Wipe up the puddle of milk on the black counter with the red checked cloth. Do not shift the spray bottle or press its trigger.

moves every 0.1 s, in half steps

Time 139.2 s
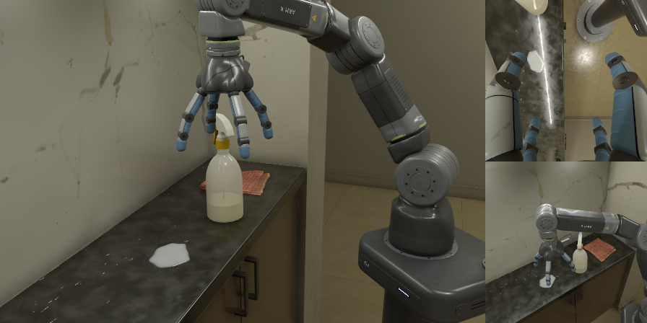C519 R492566470500600500538500407150t500414647i586500647m500586647r414500647e562532523

hold
R502494511t500506500i494500500m500494500r506500500
R506484532t500512500i489500500m500489500r511500500
R512470560t500511500i489500500m500489500r511500500
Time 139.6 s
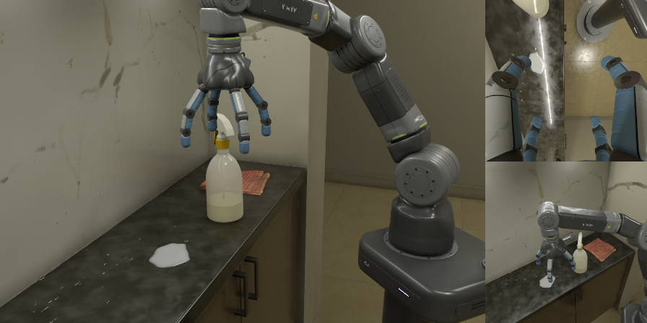C519 R493565473500600500538500408137t500423647i577500647m500577647r423500647e563531524

R517460584t500509499i490500499m500490499r510500499
R521452601t500506500i489500500m500489500r511500500
R522448611t500505500i489500500m500489500r511500500
R522450618t500505500i488500500m500488500r512500500
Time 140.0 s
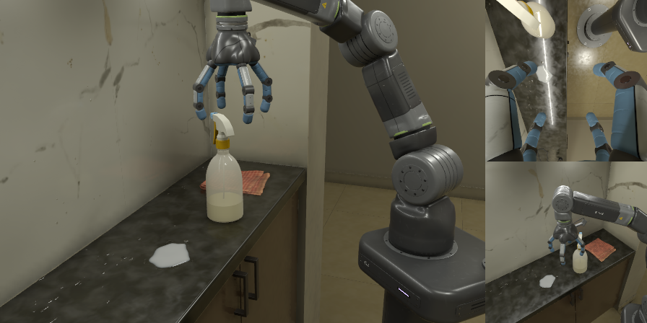C519 R497556492500600500538500408116t500432647i564500647m500564647r436500647e571529530

R520456622t500507500i489500500m500489500r511500500
R519464623t500508500i489500500m500489500r511500500
R515472626t500508500i488500500m500488500r512500500
R514480627t500509500i488500500m500488500r512500500
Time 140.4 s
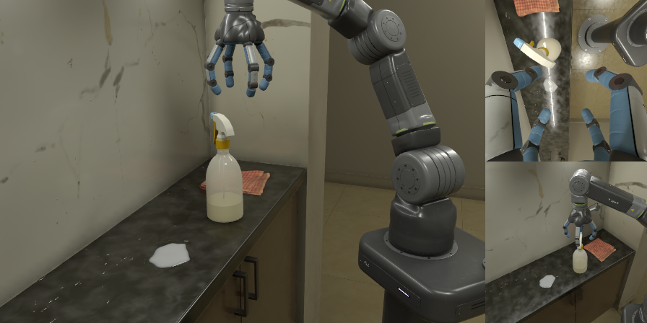C519 R500549514500600500538500408092t500442647i550500647m500550647r450500647e577529537

R510490630t500509500i495500500m500495500r505500500
R507500630t500508500i495500500m500495500r505500500e520512536
R506510629t500511500
R504522628t500504499i492500498m500492498r508500498
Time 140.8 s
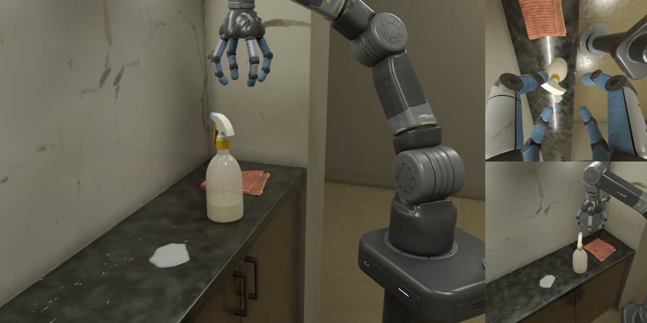C519 R501550538500600499538500408074t500454647i544500647m500544647r456500647e581531544

R502536624t500515497i476500493m500476493r524500493
R499554618t500503500i500500501m500500501r500500501
R496570607t500509499i493500499m500493499r507500499
R495586594t500496502i511500503m500511503r489500503
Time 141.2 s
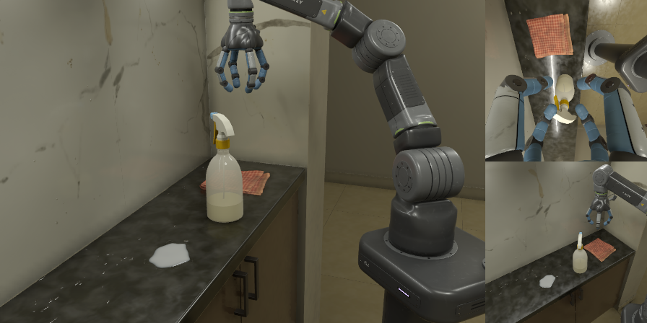C519 R501560559500600500538500408055t500462646i533500645m500533645r467500645e583536553

R494598581t500497501i508500501m500508501r492500501
R491608570
R490614560
R490618553t500499500
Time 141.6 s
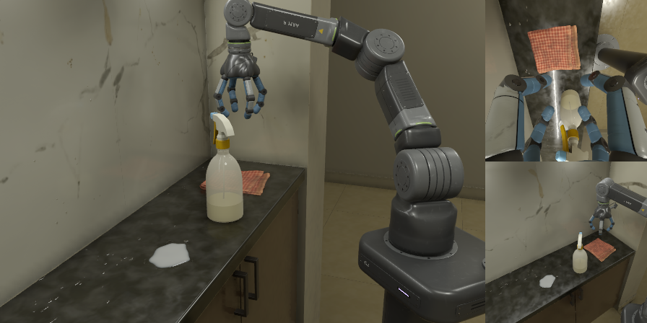C519 R500580572500600500538500408067t500458647i542500646m500542646r458500646e586542561

R489620550e511532535
R491616548
R490608546
R493590538
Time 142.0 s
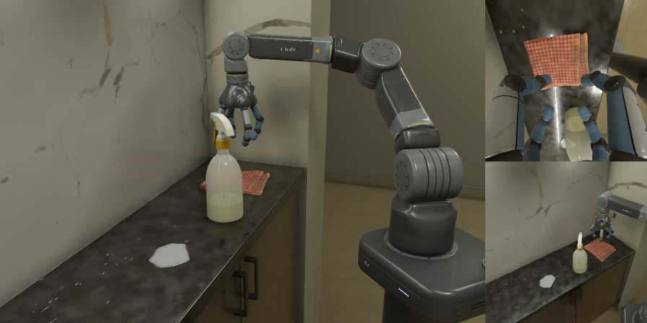C519 R498601580500600500538500408068t500458647i542500646m500542646r458500646e588549568

R493568529
R496542517
hold
hold
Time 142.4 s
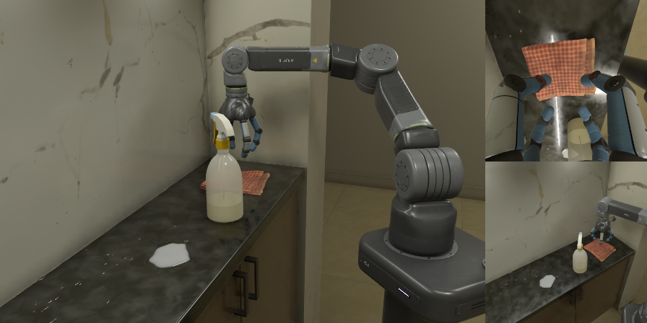C519 R497608583500600500538500408068t500458647i542500646m500542646r458500646e587552571

hold
R500502500
R498518503
R496538507
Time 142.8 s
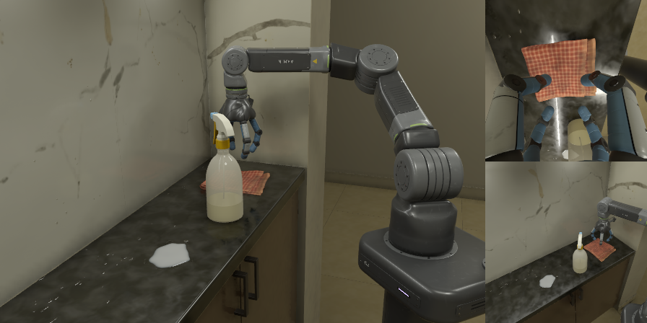C519 R497610584500600500538500407068t500458647i542500646m500542646r458500646e588552571

R492558509
R492568509
R495570508
R496564507
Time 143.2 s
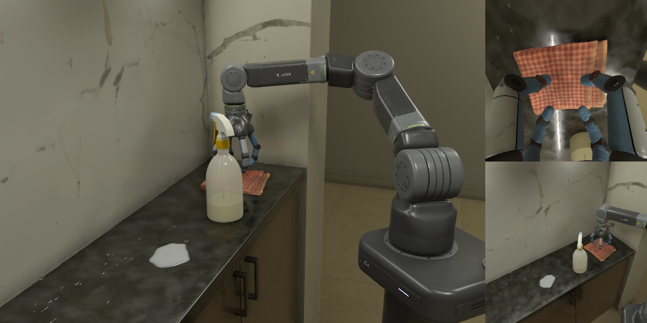C519 R496622585500600500538500408068t500458647i542500646m500542646r458500646e587557574

R497556505
R496548502
R497540501
R500532500
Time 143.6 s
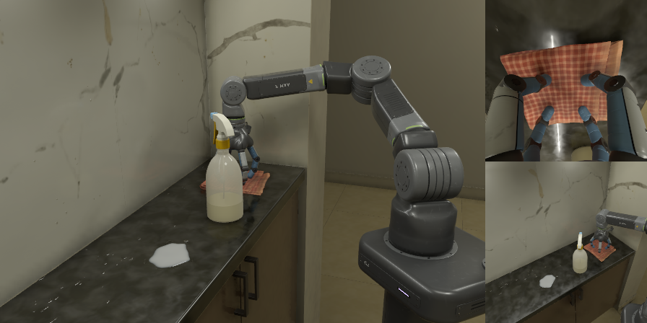C519 R495630586500600500538500408068t500458647i542500646m500542646r458500646e586560576

R500518500
hold
R500514500
Rr499500501
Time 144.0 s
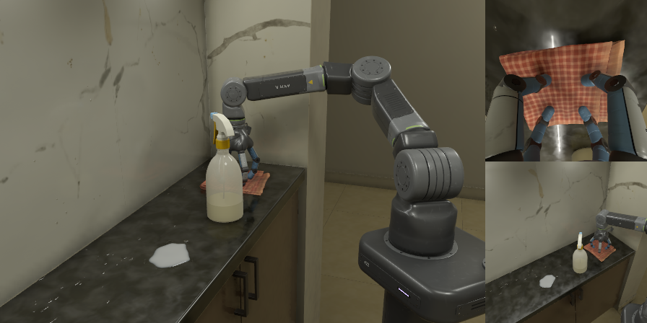C519 R495630586500600500538500408068t500458647i542500646m500542646r459500646e586560576

hold
Rt500503500i498500501m499498501r502500501
Rt500505500i496500501m500496501r504500501
Rr504500500
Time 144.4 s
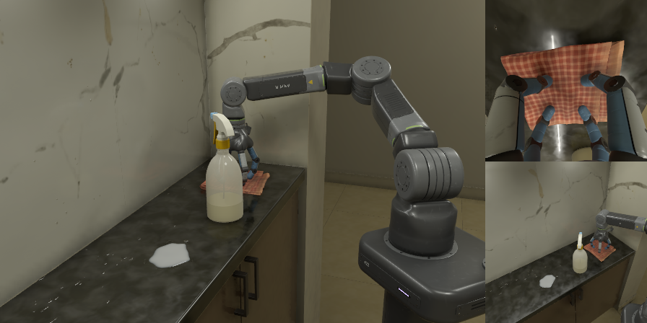C519 R495630586500600500538500408064t500461647i541500646m500541647r460500647e586560576

Rt500505500i495500500m500495500r505500500
Rt500505500i495500500m500495500r505500500
Rt500505500m500495500
Rt500505500i496500500m500495500r504500500
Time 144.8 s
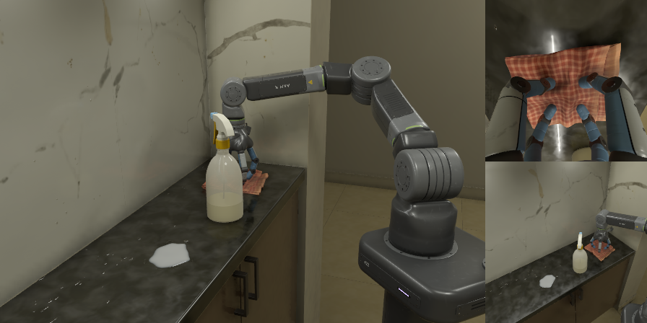C519 R495630586500600500538500408054t500466646i537500646m500536646r465500646e586561576

Rt500505500i496500500r504500500
Rt500505500i496500500m500496500r504500500
Rt500504500i496500500m500496500r504500500
Rt500504501i496500501r504500501
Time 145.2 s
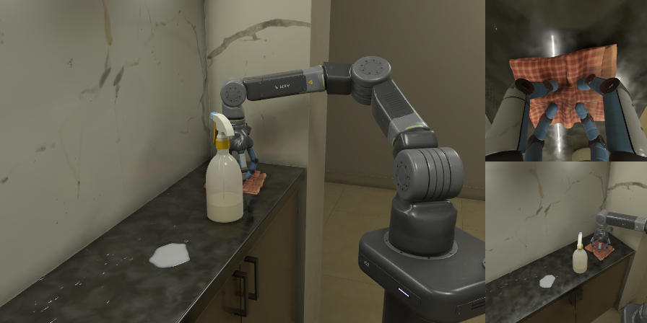C519 R495630586500600500538500408045t500472646i533500646m500533646r469500646e586560576

Rt500504501m500496501
Rt500504501i496500501r504500501
Rt500505500i496500500m500496500r505500500
Rt500506500i495500500m500495500r505500500
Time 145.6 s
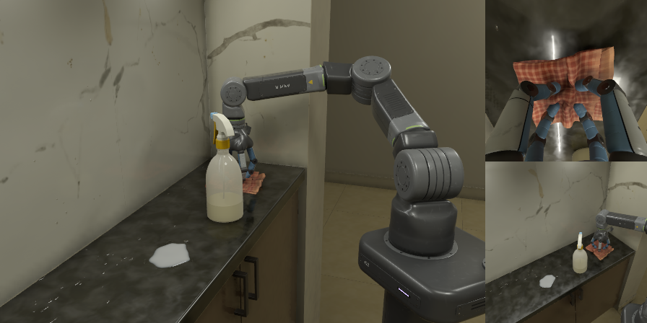C519 R495630586499600500538500408036t500477647i529500646m500529646r473500646e586560576

Rt500506500i495500500m500495500r505500500
Rt500505500r505500500
Rt500505500i496500500m500496500r505500500
Rt500505500i496500500m500496500r505499500
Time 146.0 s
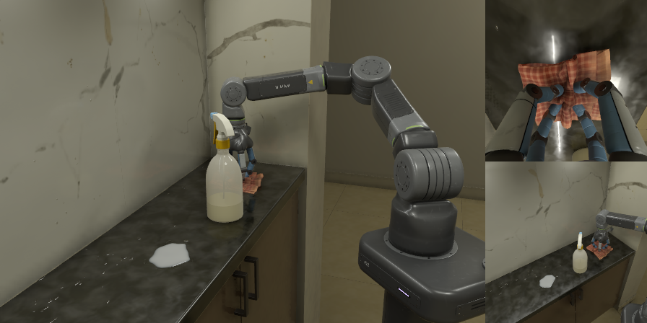C519 R495630586499600500538501408025t500484647i525501646m500525646r478501646e586560576

Rt500500499m500496500r505499500
Rt500499500i496499501m500496501r505499500
Rm500496500r500499500
Ri496500500m500495500
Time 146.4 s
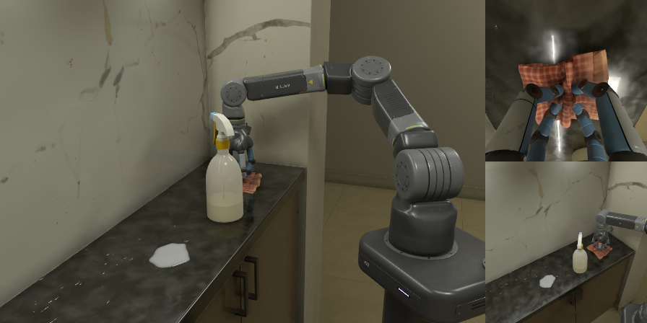C519 R495630586499600500538500408022t500483647i521500647m500521647r480500647e586560576

Ri495500500m500495500
Rm500495500
Ri501500500m500495500
Rt500511494i485500492m500485492r516500492
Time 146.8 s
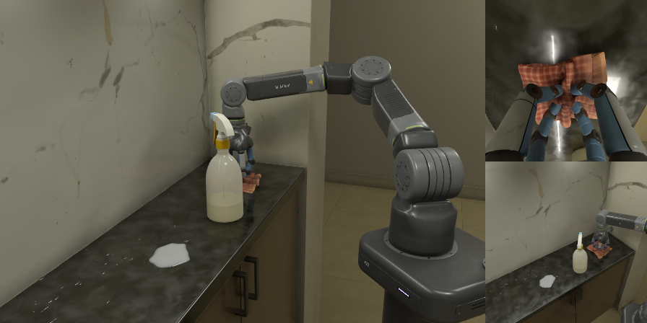C519 R495630586500600500538500408017t500483647i519500646m500517646r480500646e586560576

Rt500522487i470500481m500470480r531500481
Rt500529480i461500470m500463469r539500470
Ri464500473m501466473r535500473
Rt500525482
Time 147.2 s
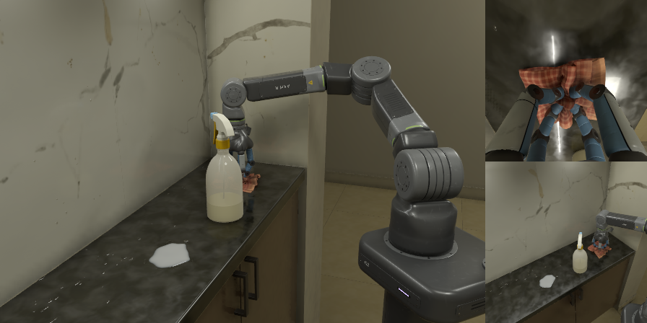C519 R495631586500600500538501407008t500488644i514501644m499512643r485500643e586561576

Rm501467474
hold
hold
R499486497
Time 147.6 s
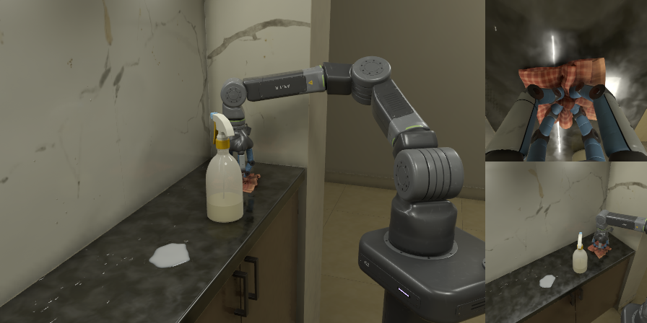C519 R495631586500600500538500407008t500488644i514501644m499512643r485500643e586561576

R495462492
R488426490
R482402487501500503500
R477388483501500506500
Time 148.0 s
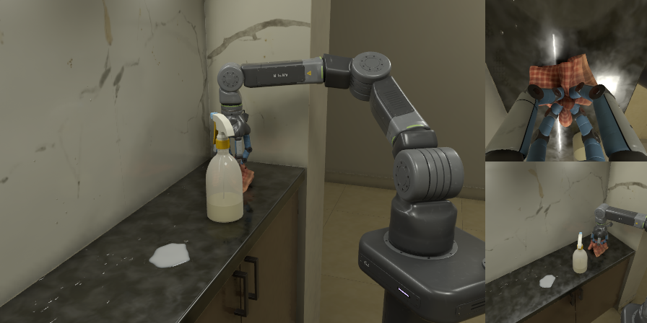C519 R493617584499600500538501408007t500488644i514501643m499512643r486500643e585557573

R472386480503500507500
R467386477504500509500
R463386476506500513500e480464464
R459388474506500516500e479464463
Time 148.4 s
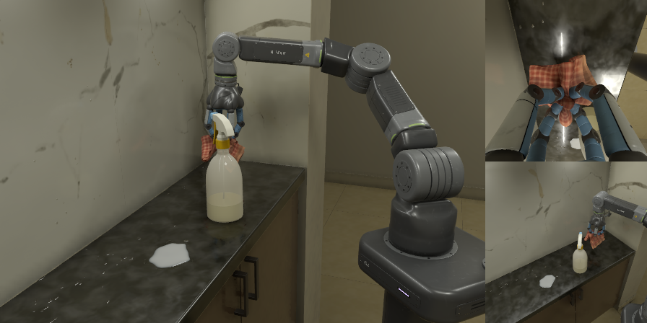C519 R487597580492600503538506408007t500488644i514501643m499512643r486500643e581551568

R454388471505500518500e476468463
R453388470505500518500
R453388470507500519500
R450390466507500519500
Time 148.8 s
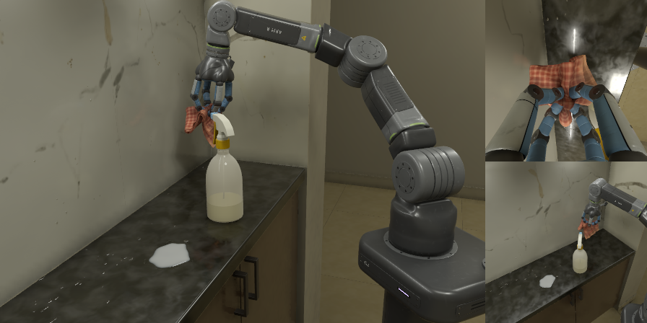C519 R478576575481598507537514408007t500488644i514501643m499512643r486500643e576546561

R449394458508500517500
R444406443508500514500
R441420425510500511500
R440446405510502504500
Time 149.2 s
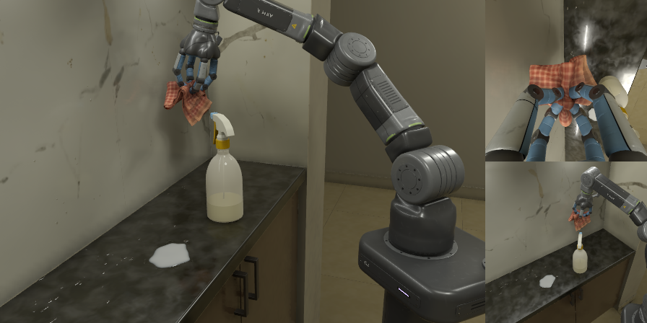C519 R467559564473596512535521409007t500488644i514501643m499511643r486500643e566543552

R442472390511502498500
R445498382510502492500
R450518381509502489500
R456536379507502488500
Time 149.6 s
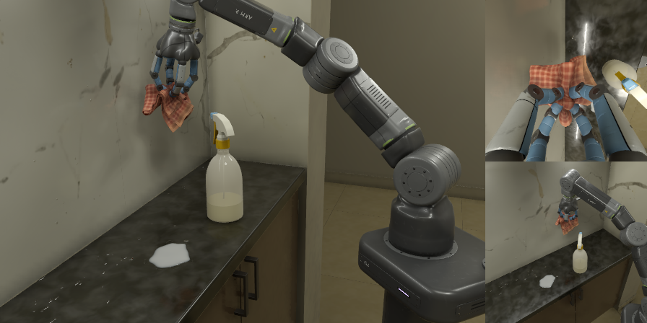C519 R458559543478596518535525410007t500488644i514501643m499511643r486500643e552544537

R465548380509502486500
R474560384509502486500e459516441
R484568388509502486500
R494578397507502488500
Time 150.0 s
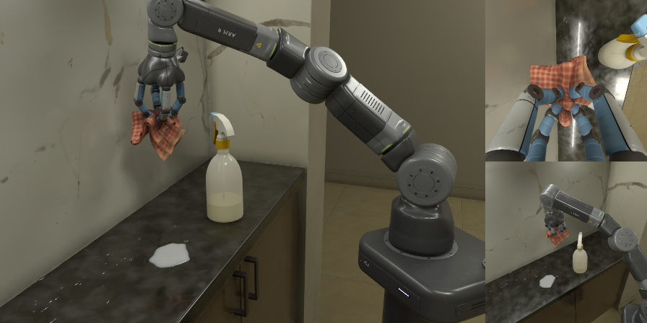C519 R453570522487596523536526411007t500488644i514501643m499511643r486500643e543548526

R503586402507502488500
R512590410506502490500
R516594415506502490500
R518594419505502492500e486514491
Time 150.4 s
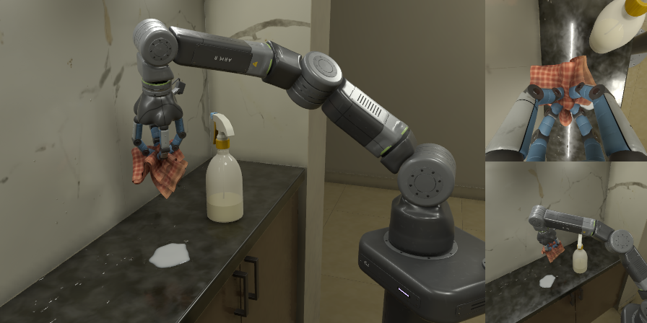C519 R455587506493596528537528411007t500488644i514501643m499511643r486500643e540550525

R519596422504502490500e484516485
R518596426504500490500
R517598432504500490500
R516594441504500493500
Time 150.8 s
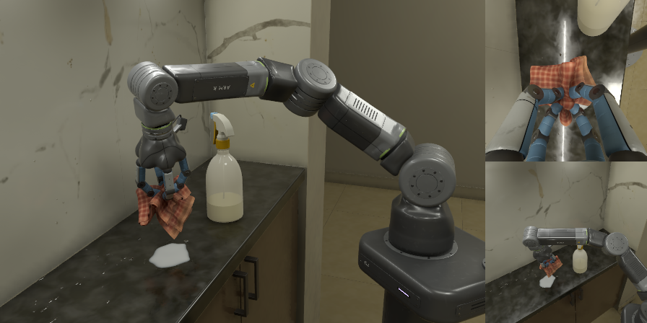C519 R459605493499595531538529412007t500488644i514501643m499511643r486500643e537554522

R512594451503502495500
R510586461
R506582468501500498500
R505572477501500498500
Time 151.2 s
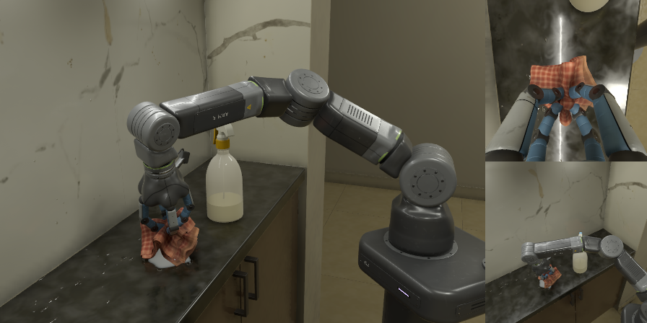C519 R460620486501595532538529412007t500488644i514501643m499511643r486500643e533559521

R504564483
R503552488e492514497
R502542489e495508497
R502526494
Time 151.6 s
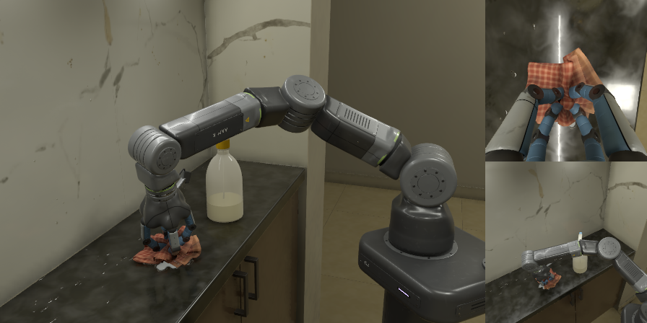C519 R461629483501595532538530412007t500488644i514501643m499511643r486499643e531563520

hold
Rr534501474
hold
hold
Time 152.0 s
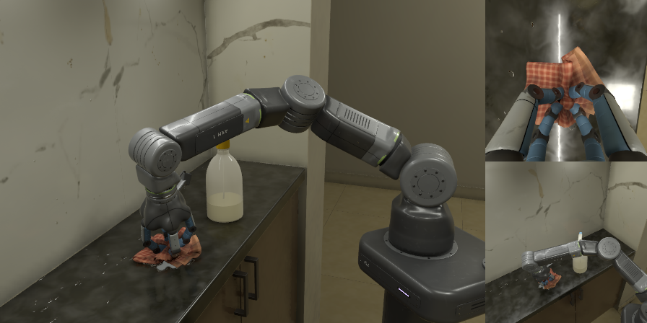C519 R461630483501595532538529412007t500488644i514500643m499511643r486499643e531563520

hold
hold
hold
hold
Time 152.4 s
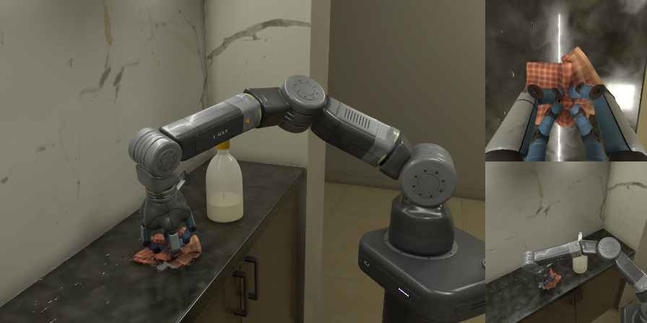C519 R461630483501595532538529412007t500488644i514500643m499511643r486499643e531563520

hold
hold
hold
hold
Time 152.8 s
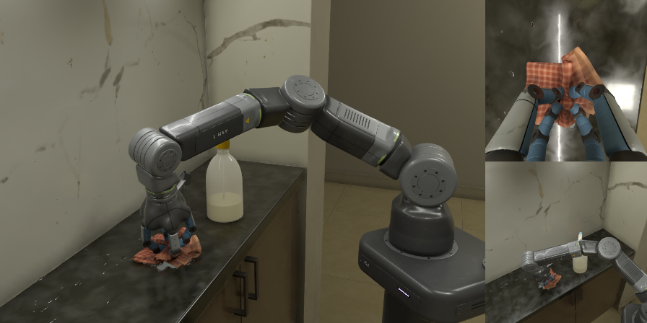C519 R461630483501595532538529412007t500488644i514500643m499511643r486499643e531563520

hold
hold
hold
hold
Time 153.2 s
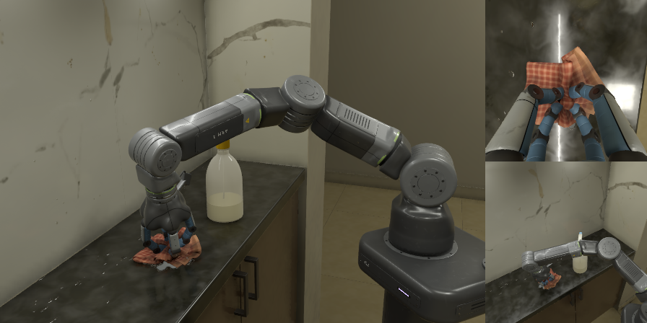C519 R461630483501595532538529412007t500488644i514500643m499511643r486499643e531563520

hold
hold
hold
hold
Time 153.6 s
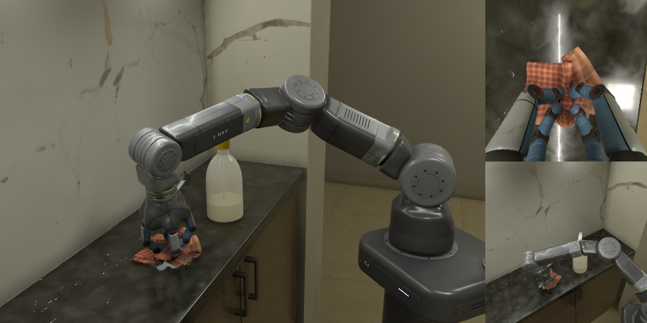C519 R461630483501595532538529412007t500488644i514500643m499511643r486499643e531563520

hold
hold
hold
hold
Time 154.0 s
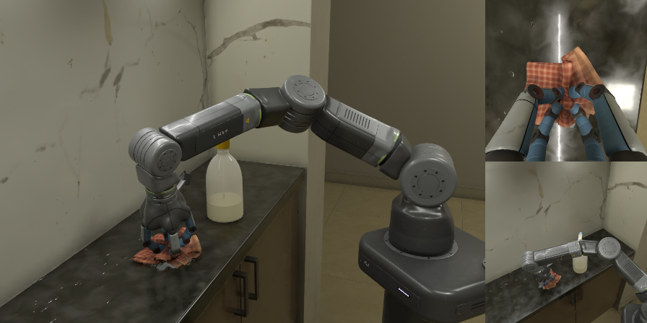C519 R461630483501595532538529412007t500488644i514500643m499511643r486499643e531563520

hold
hold
hold
hold
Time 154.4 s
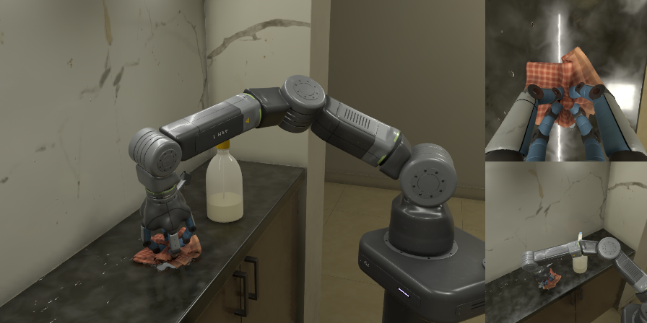C519 R461630483501595532538529412007t500488644i514500643m499511643r486499643e531563520

hold
hold
hold
hold
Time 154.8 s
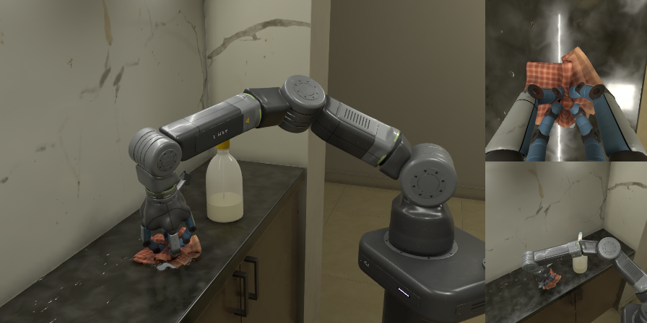C519 R461630483501595532538529412007t500488644i514500643m499511643r486499643e531563520

hold
R506506494498500496500
R512508489496500495500
R504508479494500498500
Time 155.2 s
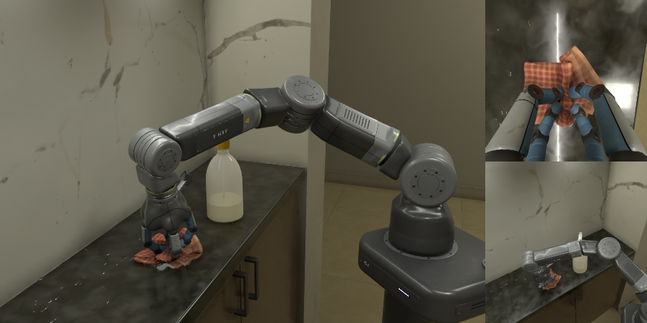C519 R462630482503595531538528412007t500488644i514500643m499511643r486499643e531563520

R490506475493498503500
R474506481496498507500
R463506498501498510500
R466506521506498509500
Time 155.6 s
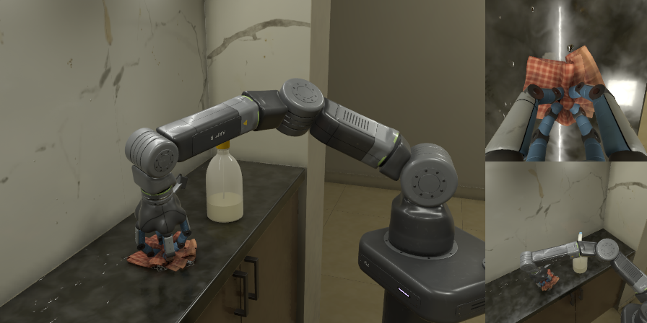C519 R458630480498596529538528412007t500488644i514500643m499511643r486499643e530564519

R475504539510498506500
R492504550512500503500
R507504552515502498500
R526504549514502492500
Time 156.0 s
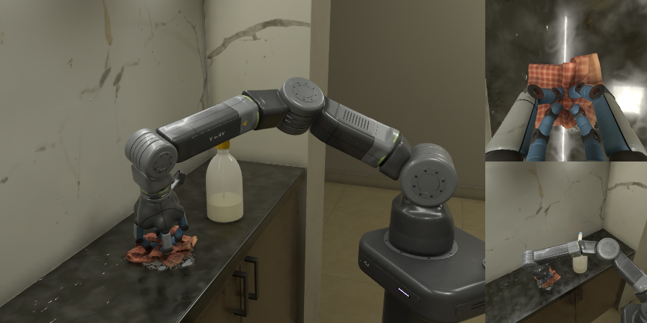C519 R456630488497593536537534414007t500488644i514500643m499511643r486499643e531564520

R539504539512502489500
R552504523507502485500
R556504505502504485500
R554504482495504485500e508490505
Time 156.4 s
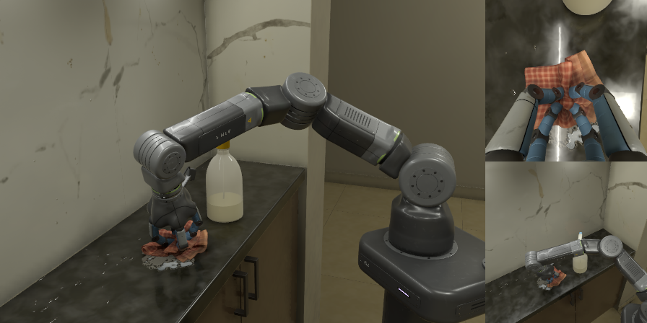C519 R465630491505592539538534414007t500488644i514500643m499511643r486499643e532562523

R545502462490502486500
R530502446485502490500
R514504438483500494500
R496504436481500500500
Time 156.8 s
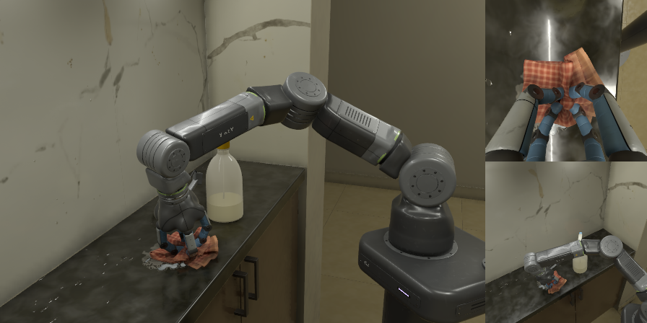C519 R470630482510595531539525411007t500488644i514500643m499511643r486499643e532561523

R479504437482500505500
R463504443484500511500
R450504452486498515500
R438504470491498518500
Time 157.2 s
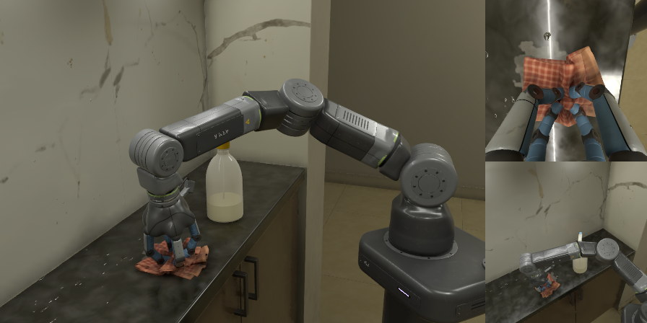C519 R463630472503598522538519409007t500488644i514500643m499511643r486499643e530564519

R431504489497498519500
R432504514504498519500
R437504536510498518500
R451504554515498514500e501498498
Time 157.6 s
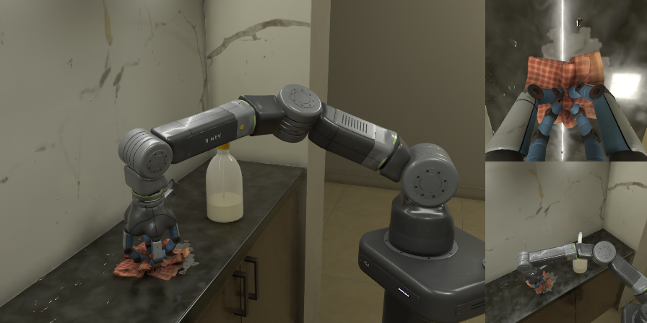C519 R451630474493597524537525410007t500488644i514501643m499511643r486499643e528567515

R466504568520498510500e506492506
R486502579521500504500
R502502582522502500500
R522502578522502495500
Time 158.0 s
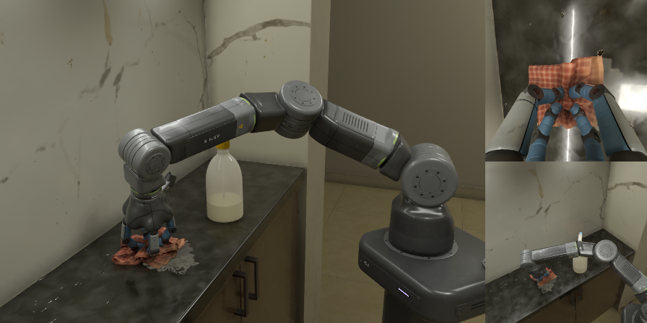C519 R449630487491593536536536414007t500488644i514500643m499511643r486499643e529565517

R538502571521502490500
R553502558517504485500
R565504543513506482500
R573504520508506479500e516480520
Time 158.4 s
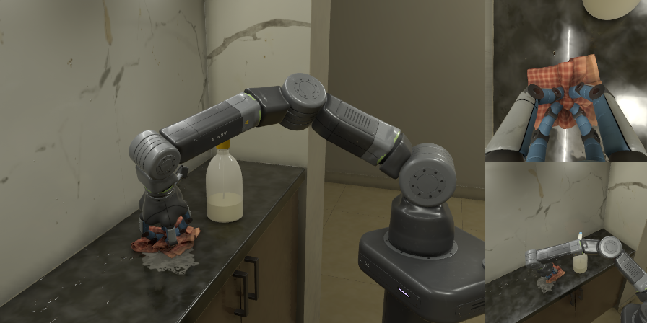C519 R459630497499590544538541417007t500488644i514500643m499511643r486499643e532562522

R575504501502504478500e515482514
R571504478494504480500
R563502457487504483500
R547502440482504487500
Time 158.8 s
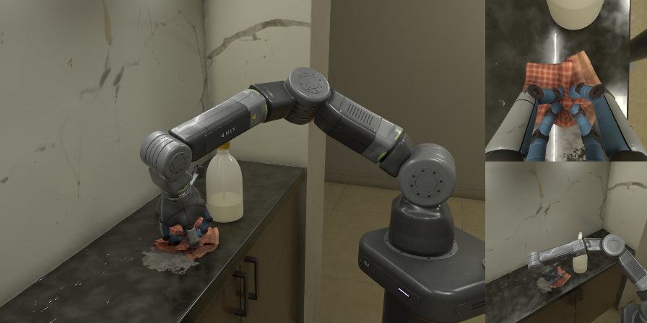C519 R471630492510591540540533414007t500488644i514500643m499511643r486499643e534559525

R531502429479502489500
R509504423477502495500
R493504422478500500500
R474504425480500506500
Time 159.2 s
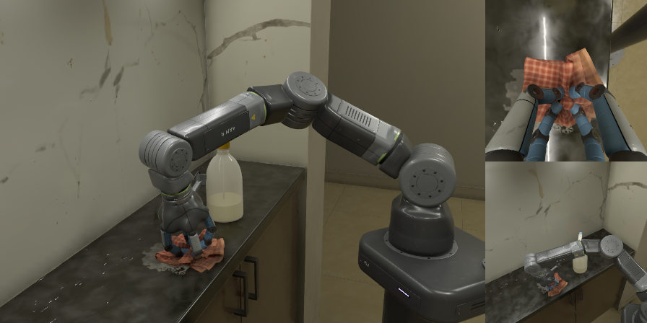C519 R473630479512595528539521411007t500488644i514500643m499511643r486499643e533561523

R460504432479500510500
R445504444483500515500
R436504459488498519500e489514469
R426504479494498520500
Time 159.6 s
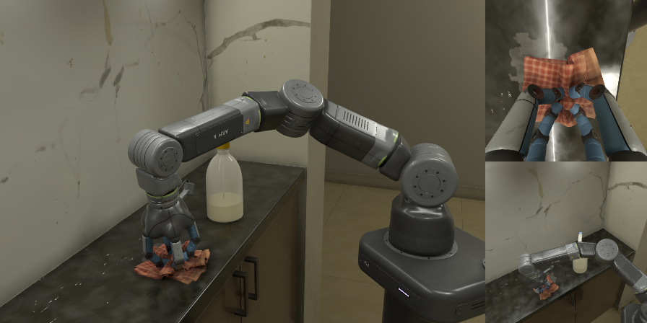C519 R463630469503598519538517409007t500488644i514501643m499511643r486499643e530564518

R423504501500498522500
R429504526506498520500
R438504546512498519500
R452504564518498513500
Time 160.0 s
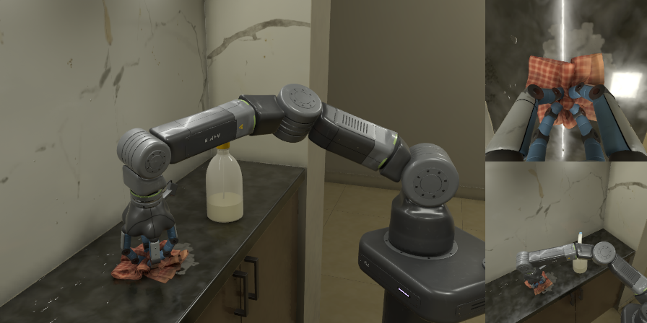C519 R451630474492597523537524410007t500488644i514501643m499511643r486499643e528566514

R469502575522500509500
R489502581523500505500
R507502583523502501500e512480522
R519494578522502495500
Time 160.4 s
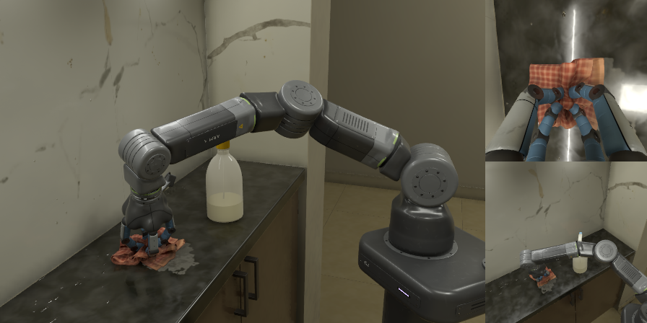C519 R449630487490593536536537414007t500488644i514501643m499511643r486499643e529565517

R526484571519502493500
R523456553510502492500
R515428533502502494500
R507402523496502495500
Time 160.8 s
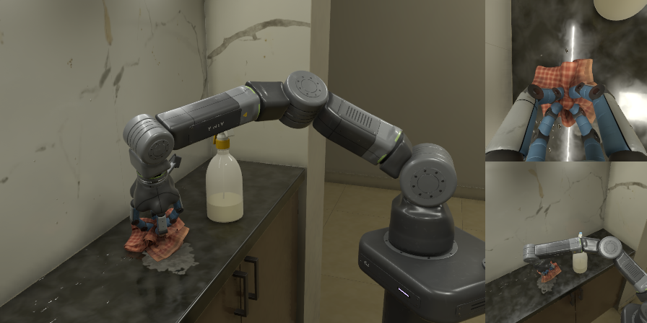C519 R453621496494591541537540416007t500488644i514501643m499511643r486499643e533560521

R504394524493500496500
R503392533492500497500e522468502
R501398536491500499500e521470504
R499416535492500502500e518476505
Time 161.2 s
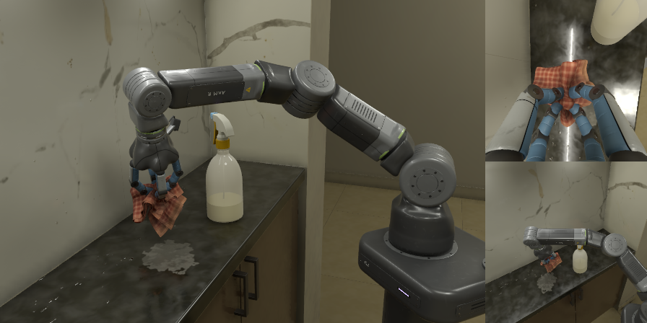C519 R453602502496593536537535414007t500488644i514501643m499511643r486499643e536555521

R498442529
R498468518
R500488507499500502500
hold
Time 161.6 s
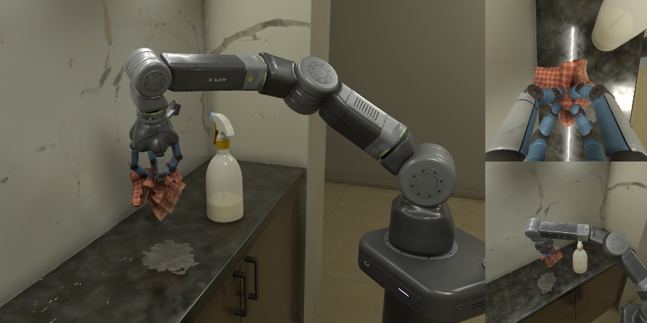C519 R453596505494594534537533413007t500488644i514501643m499511643r486499643e538553522

R500500500500500500500
hold
hold
hold
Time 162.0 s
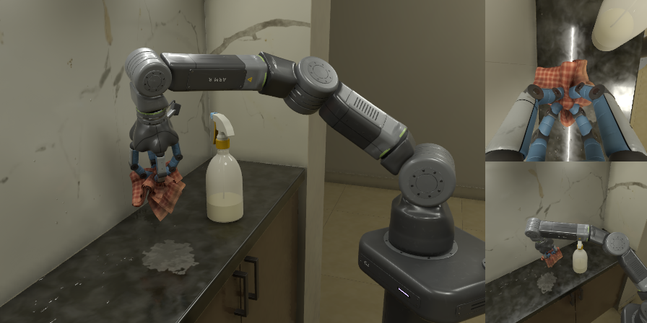C519 R453596505495594534537533413007t500488644i514501643m499511643r486499643e538553522

hold
hold
R499480509499500502500
R498456522495498504500
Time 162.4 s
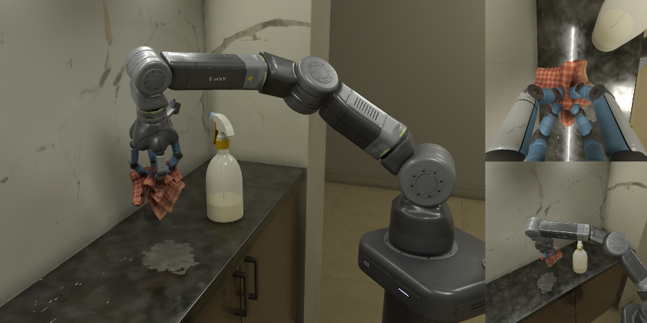C519 R453595506494594534537533413007t500488644i514501643m499511643r486499643e538553522

R497424538491498506500
R497404550490498508500
R500394564490498508500
R503392573489498510500
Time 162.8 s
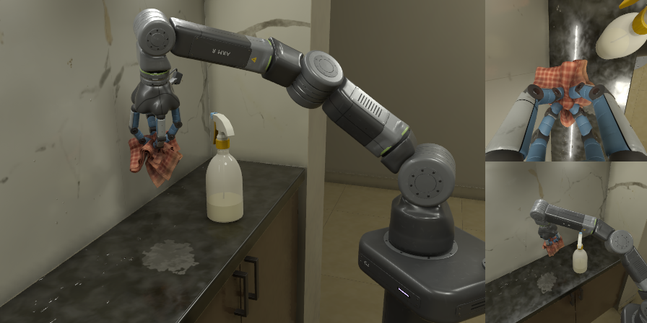C519 R452578515489596528537530412007t500488644i514501643m499511643r486499643e541550523

R509398586488498511500
R515408595488498511500e528476523
R523424605490498512500e539472539
R530438614491498514500
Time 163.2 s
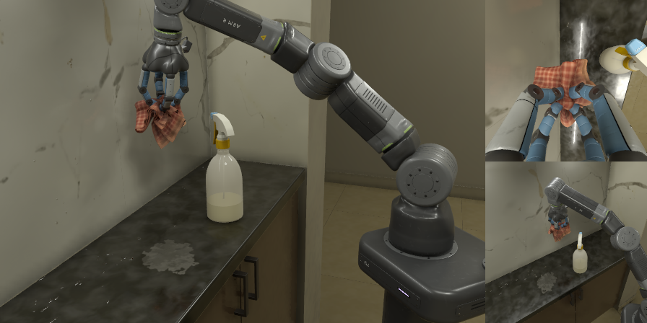C519 R455562533482596520536526410007t500488644i514501643m499511643r486499643e545546527

R537454621491498514500
R541468623491498514500
R548486623491498511500
R552506620490498508500
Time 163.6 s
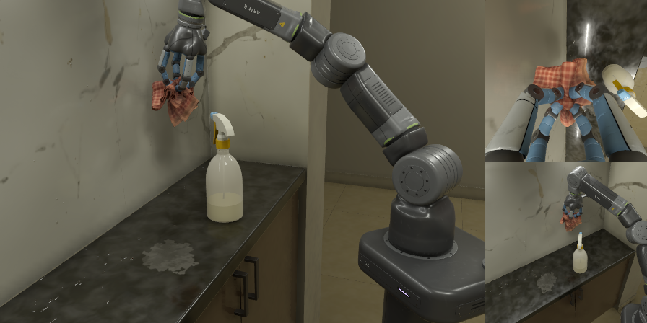C519 R463557555474595515535523409007t500488644i514501643m499511643r486499643e557542541

R558532610491500504500e580494572
R558554599492500497500
R559578578492500490500
R557594563492500486500
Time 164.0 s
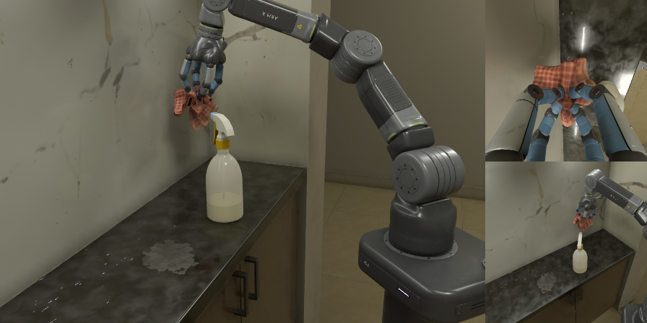C519 R473567572476597509536518408007t500488644i514501643m499511643r486499643e571542554

R554606546492500483500
R550610537491500480500
R549610531491500480500e531520536
R548610528493500481500e527520532
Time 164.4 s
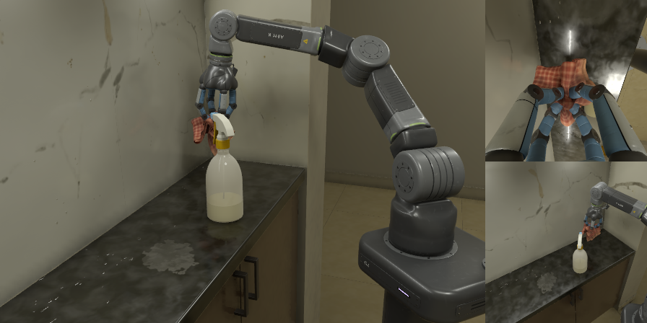C519 R483587578488599504537509408007t500488644i514501643m499511643r486499643e578546562

R547610527495500482500e526522530
R541608526494500484500e520526532
R535606522494500487500e517528530
R530600519496500491500e514526526
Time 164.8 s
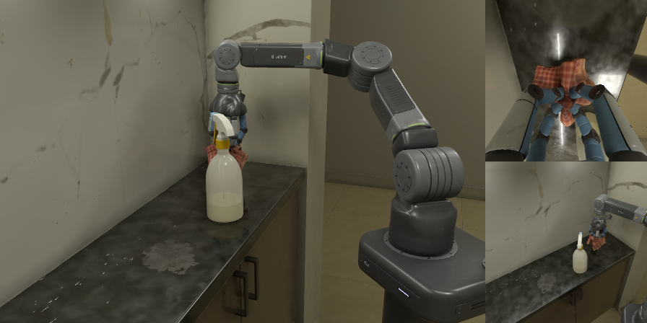C519 R491607583497600501538502407007t500488644i514501643m499511643r486499643e582550568

R525594516497500493500
R518586513
R514578511499500497500
R512568507
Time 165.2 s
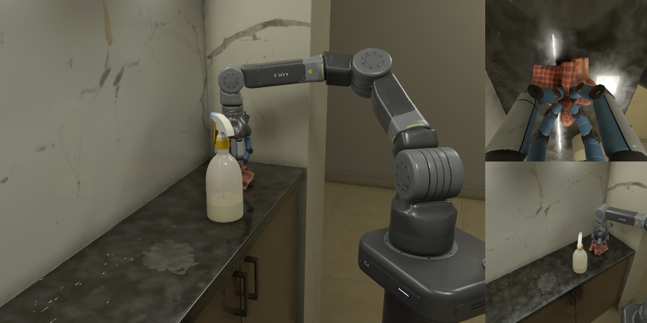C519 R494623585500600500538500407007t500488644i514501643m499511643r486499643e585555572

R509556508
R506546506
R503528502
R502514501
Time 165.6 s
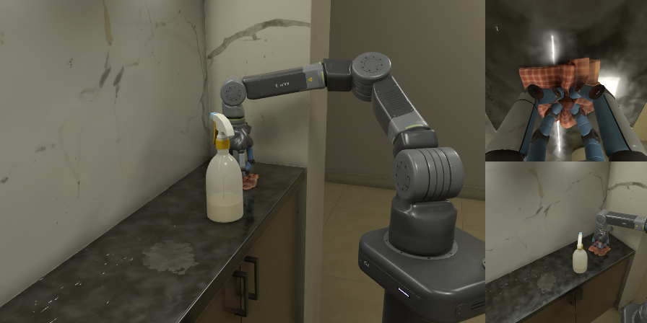C519 R495630586500600500538500407007t500488644i514501643m499511643r486499643e586558574

hold
hold
R500502500
hold
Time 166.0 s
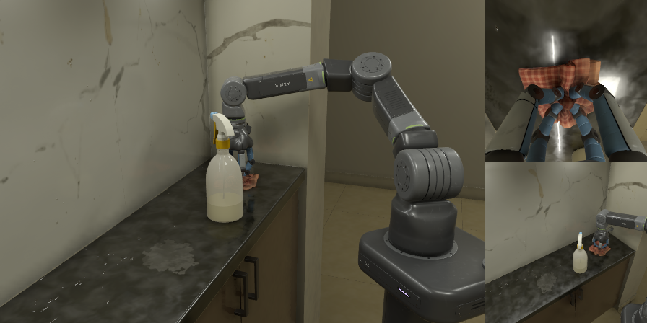C519 R495630586500600500538500407007t500488644i514501643m499511643r486499643e586558574

Rt500520488i470499480m501472481r529501480
Rt500489505i502499502m501504503r498501502
Rt500449509i551499509m501553510r449501509
Rt500430502i567500503m501569504r433501503
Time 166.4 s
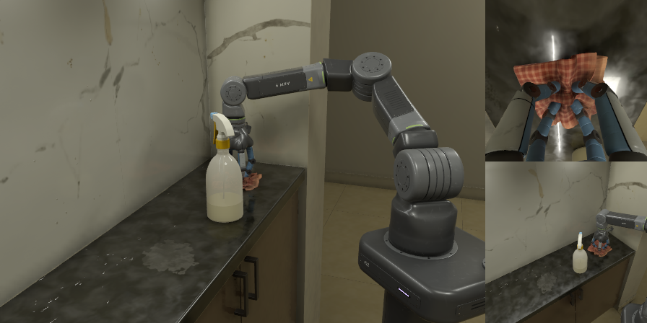C519 R495629586499600501538501407055t500461653i535500652m499532651r463500652e586558574

Rt500434495i573500493m501575493r428501493
Rt500454485i558500483m500565483r446500483
Rt500467486i530500488m500557479r480500493
Rt500468485i500499500m500557475r502500501
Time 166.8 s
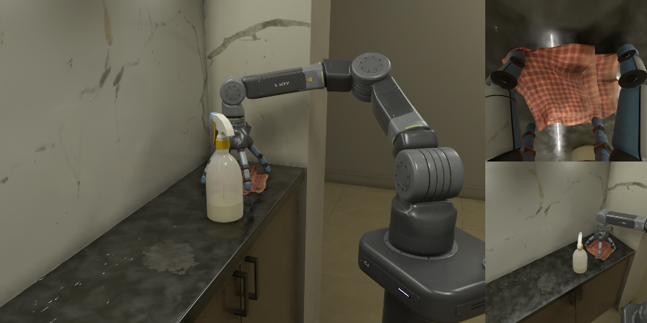C519 R495630586500600499538499407150t500404642i600500640m500597642r403500642e585558574

Rt500485491i488500506m500529483r511500505
Rt500506503i487500506m500490506r509500504
R500490500t500515508m500477514
R504474498t500514508m500478513
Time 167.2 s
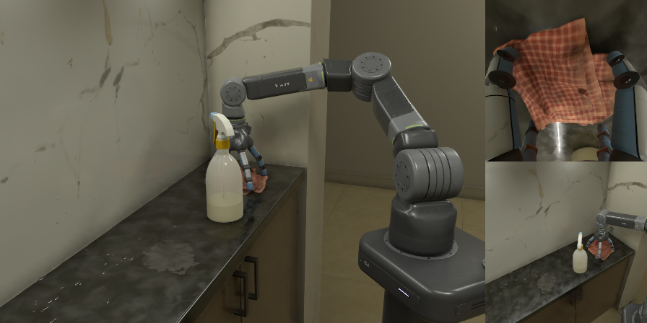C519 R495629586500600500538500407150t500408643i587500646m500595642r414500646e586558574

R505452496t500509505
R509432494
R511420490m500497501
R517412487
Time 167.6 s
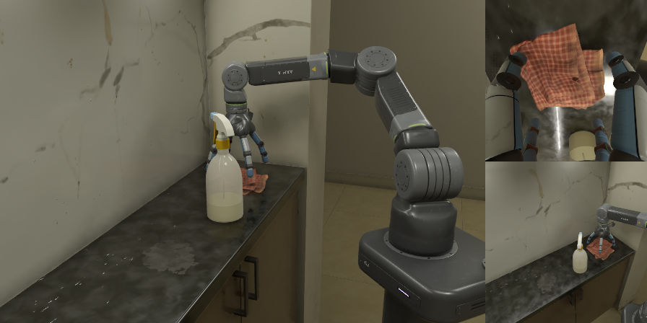C519 R497617584500600500538500407150t500414647i586500646m500586647r414500646e588554572

R523412482
R531410477e525458471
R535414475e529458469
R536422473
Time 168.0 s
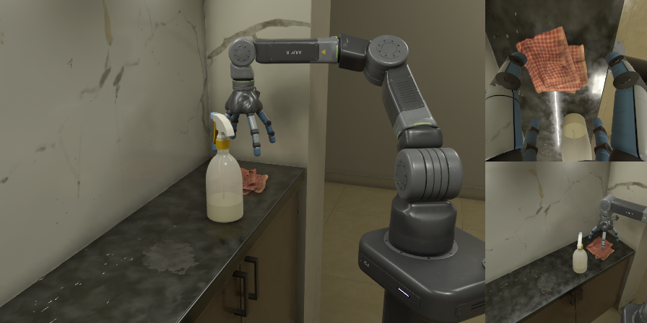C519 R503601580500600500538500407150t500414647i586500646m500586647r414500646e592547567

R535434475
R527450479
R519468486
hold
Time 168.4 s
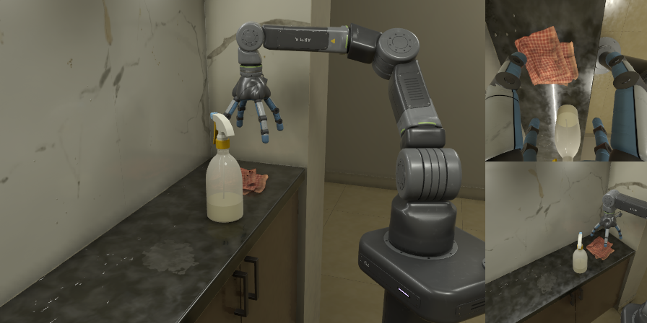C519 R507592577500600500538500407150t500414647i586500646m500586647r414500646e597542563

hold
R500498500
hold
hold
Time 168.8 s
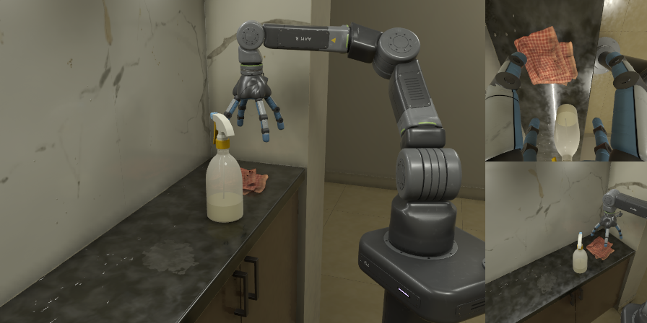C519 R507592577500600500538500407150t500414647i586500646m500586647r414500646e597542563

hold
hold
hold
hold
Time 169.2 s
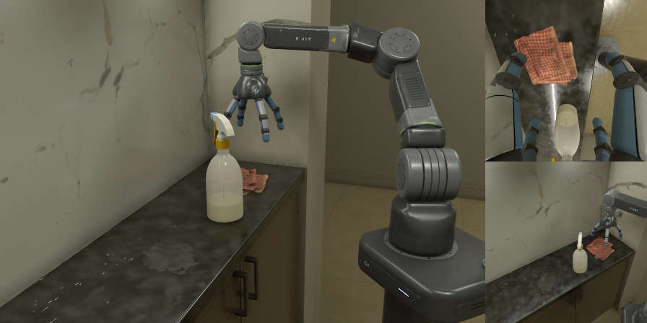C519 R507592577500600500538500407150t500414647i586500646m500586647r414500646e597542563

hold
hold
hold
hold
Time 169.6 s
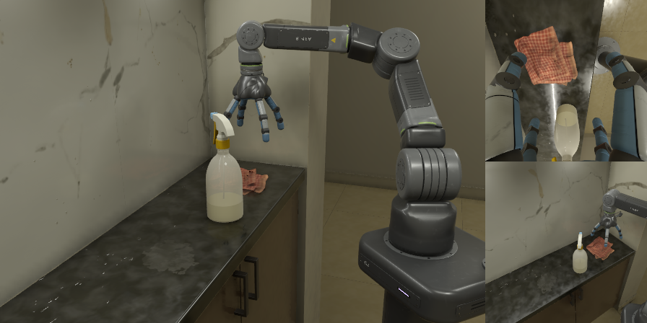C519 R507592577500600500538500407150t500414647i586500646m500586647r414500646e597542563

hold
hold
hold
hold
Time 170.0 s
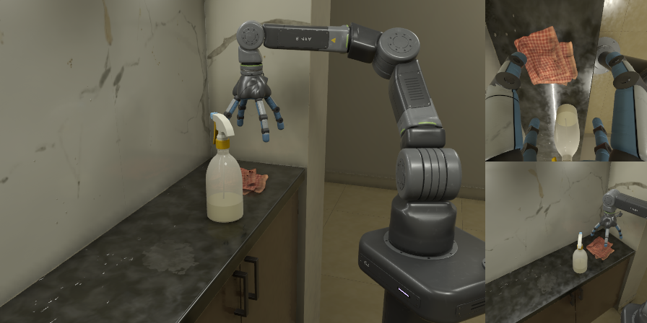C519 R507592577500600500538500407150t500414647i586500646m500586647r414500646e597542563

done
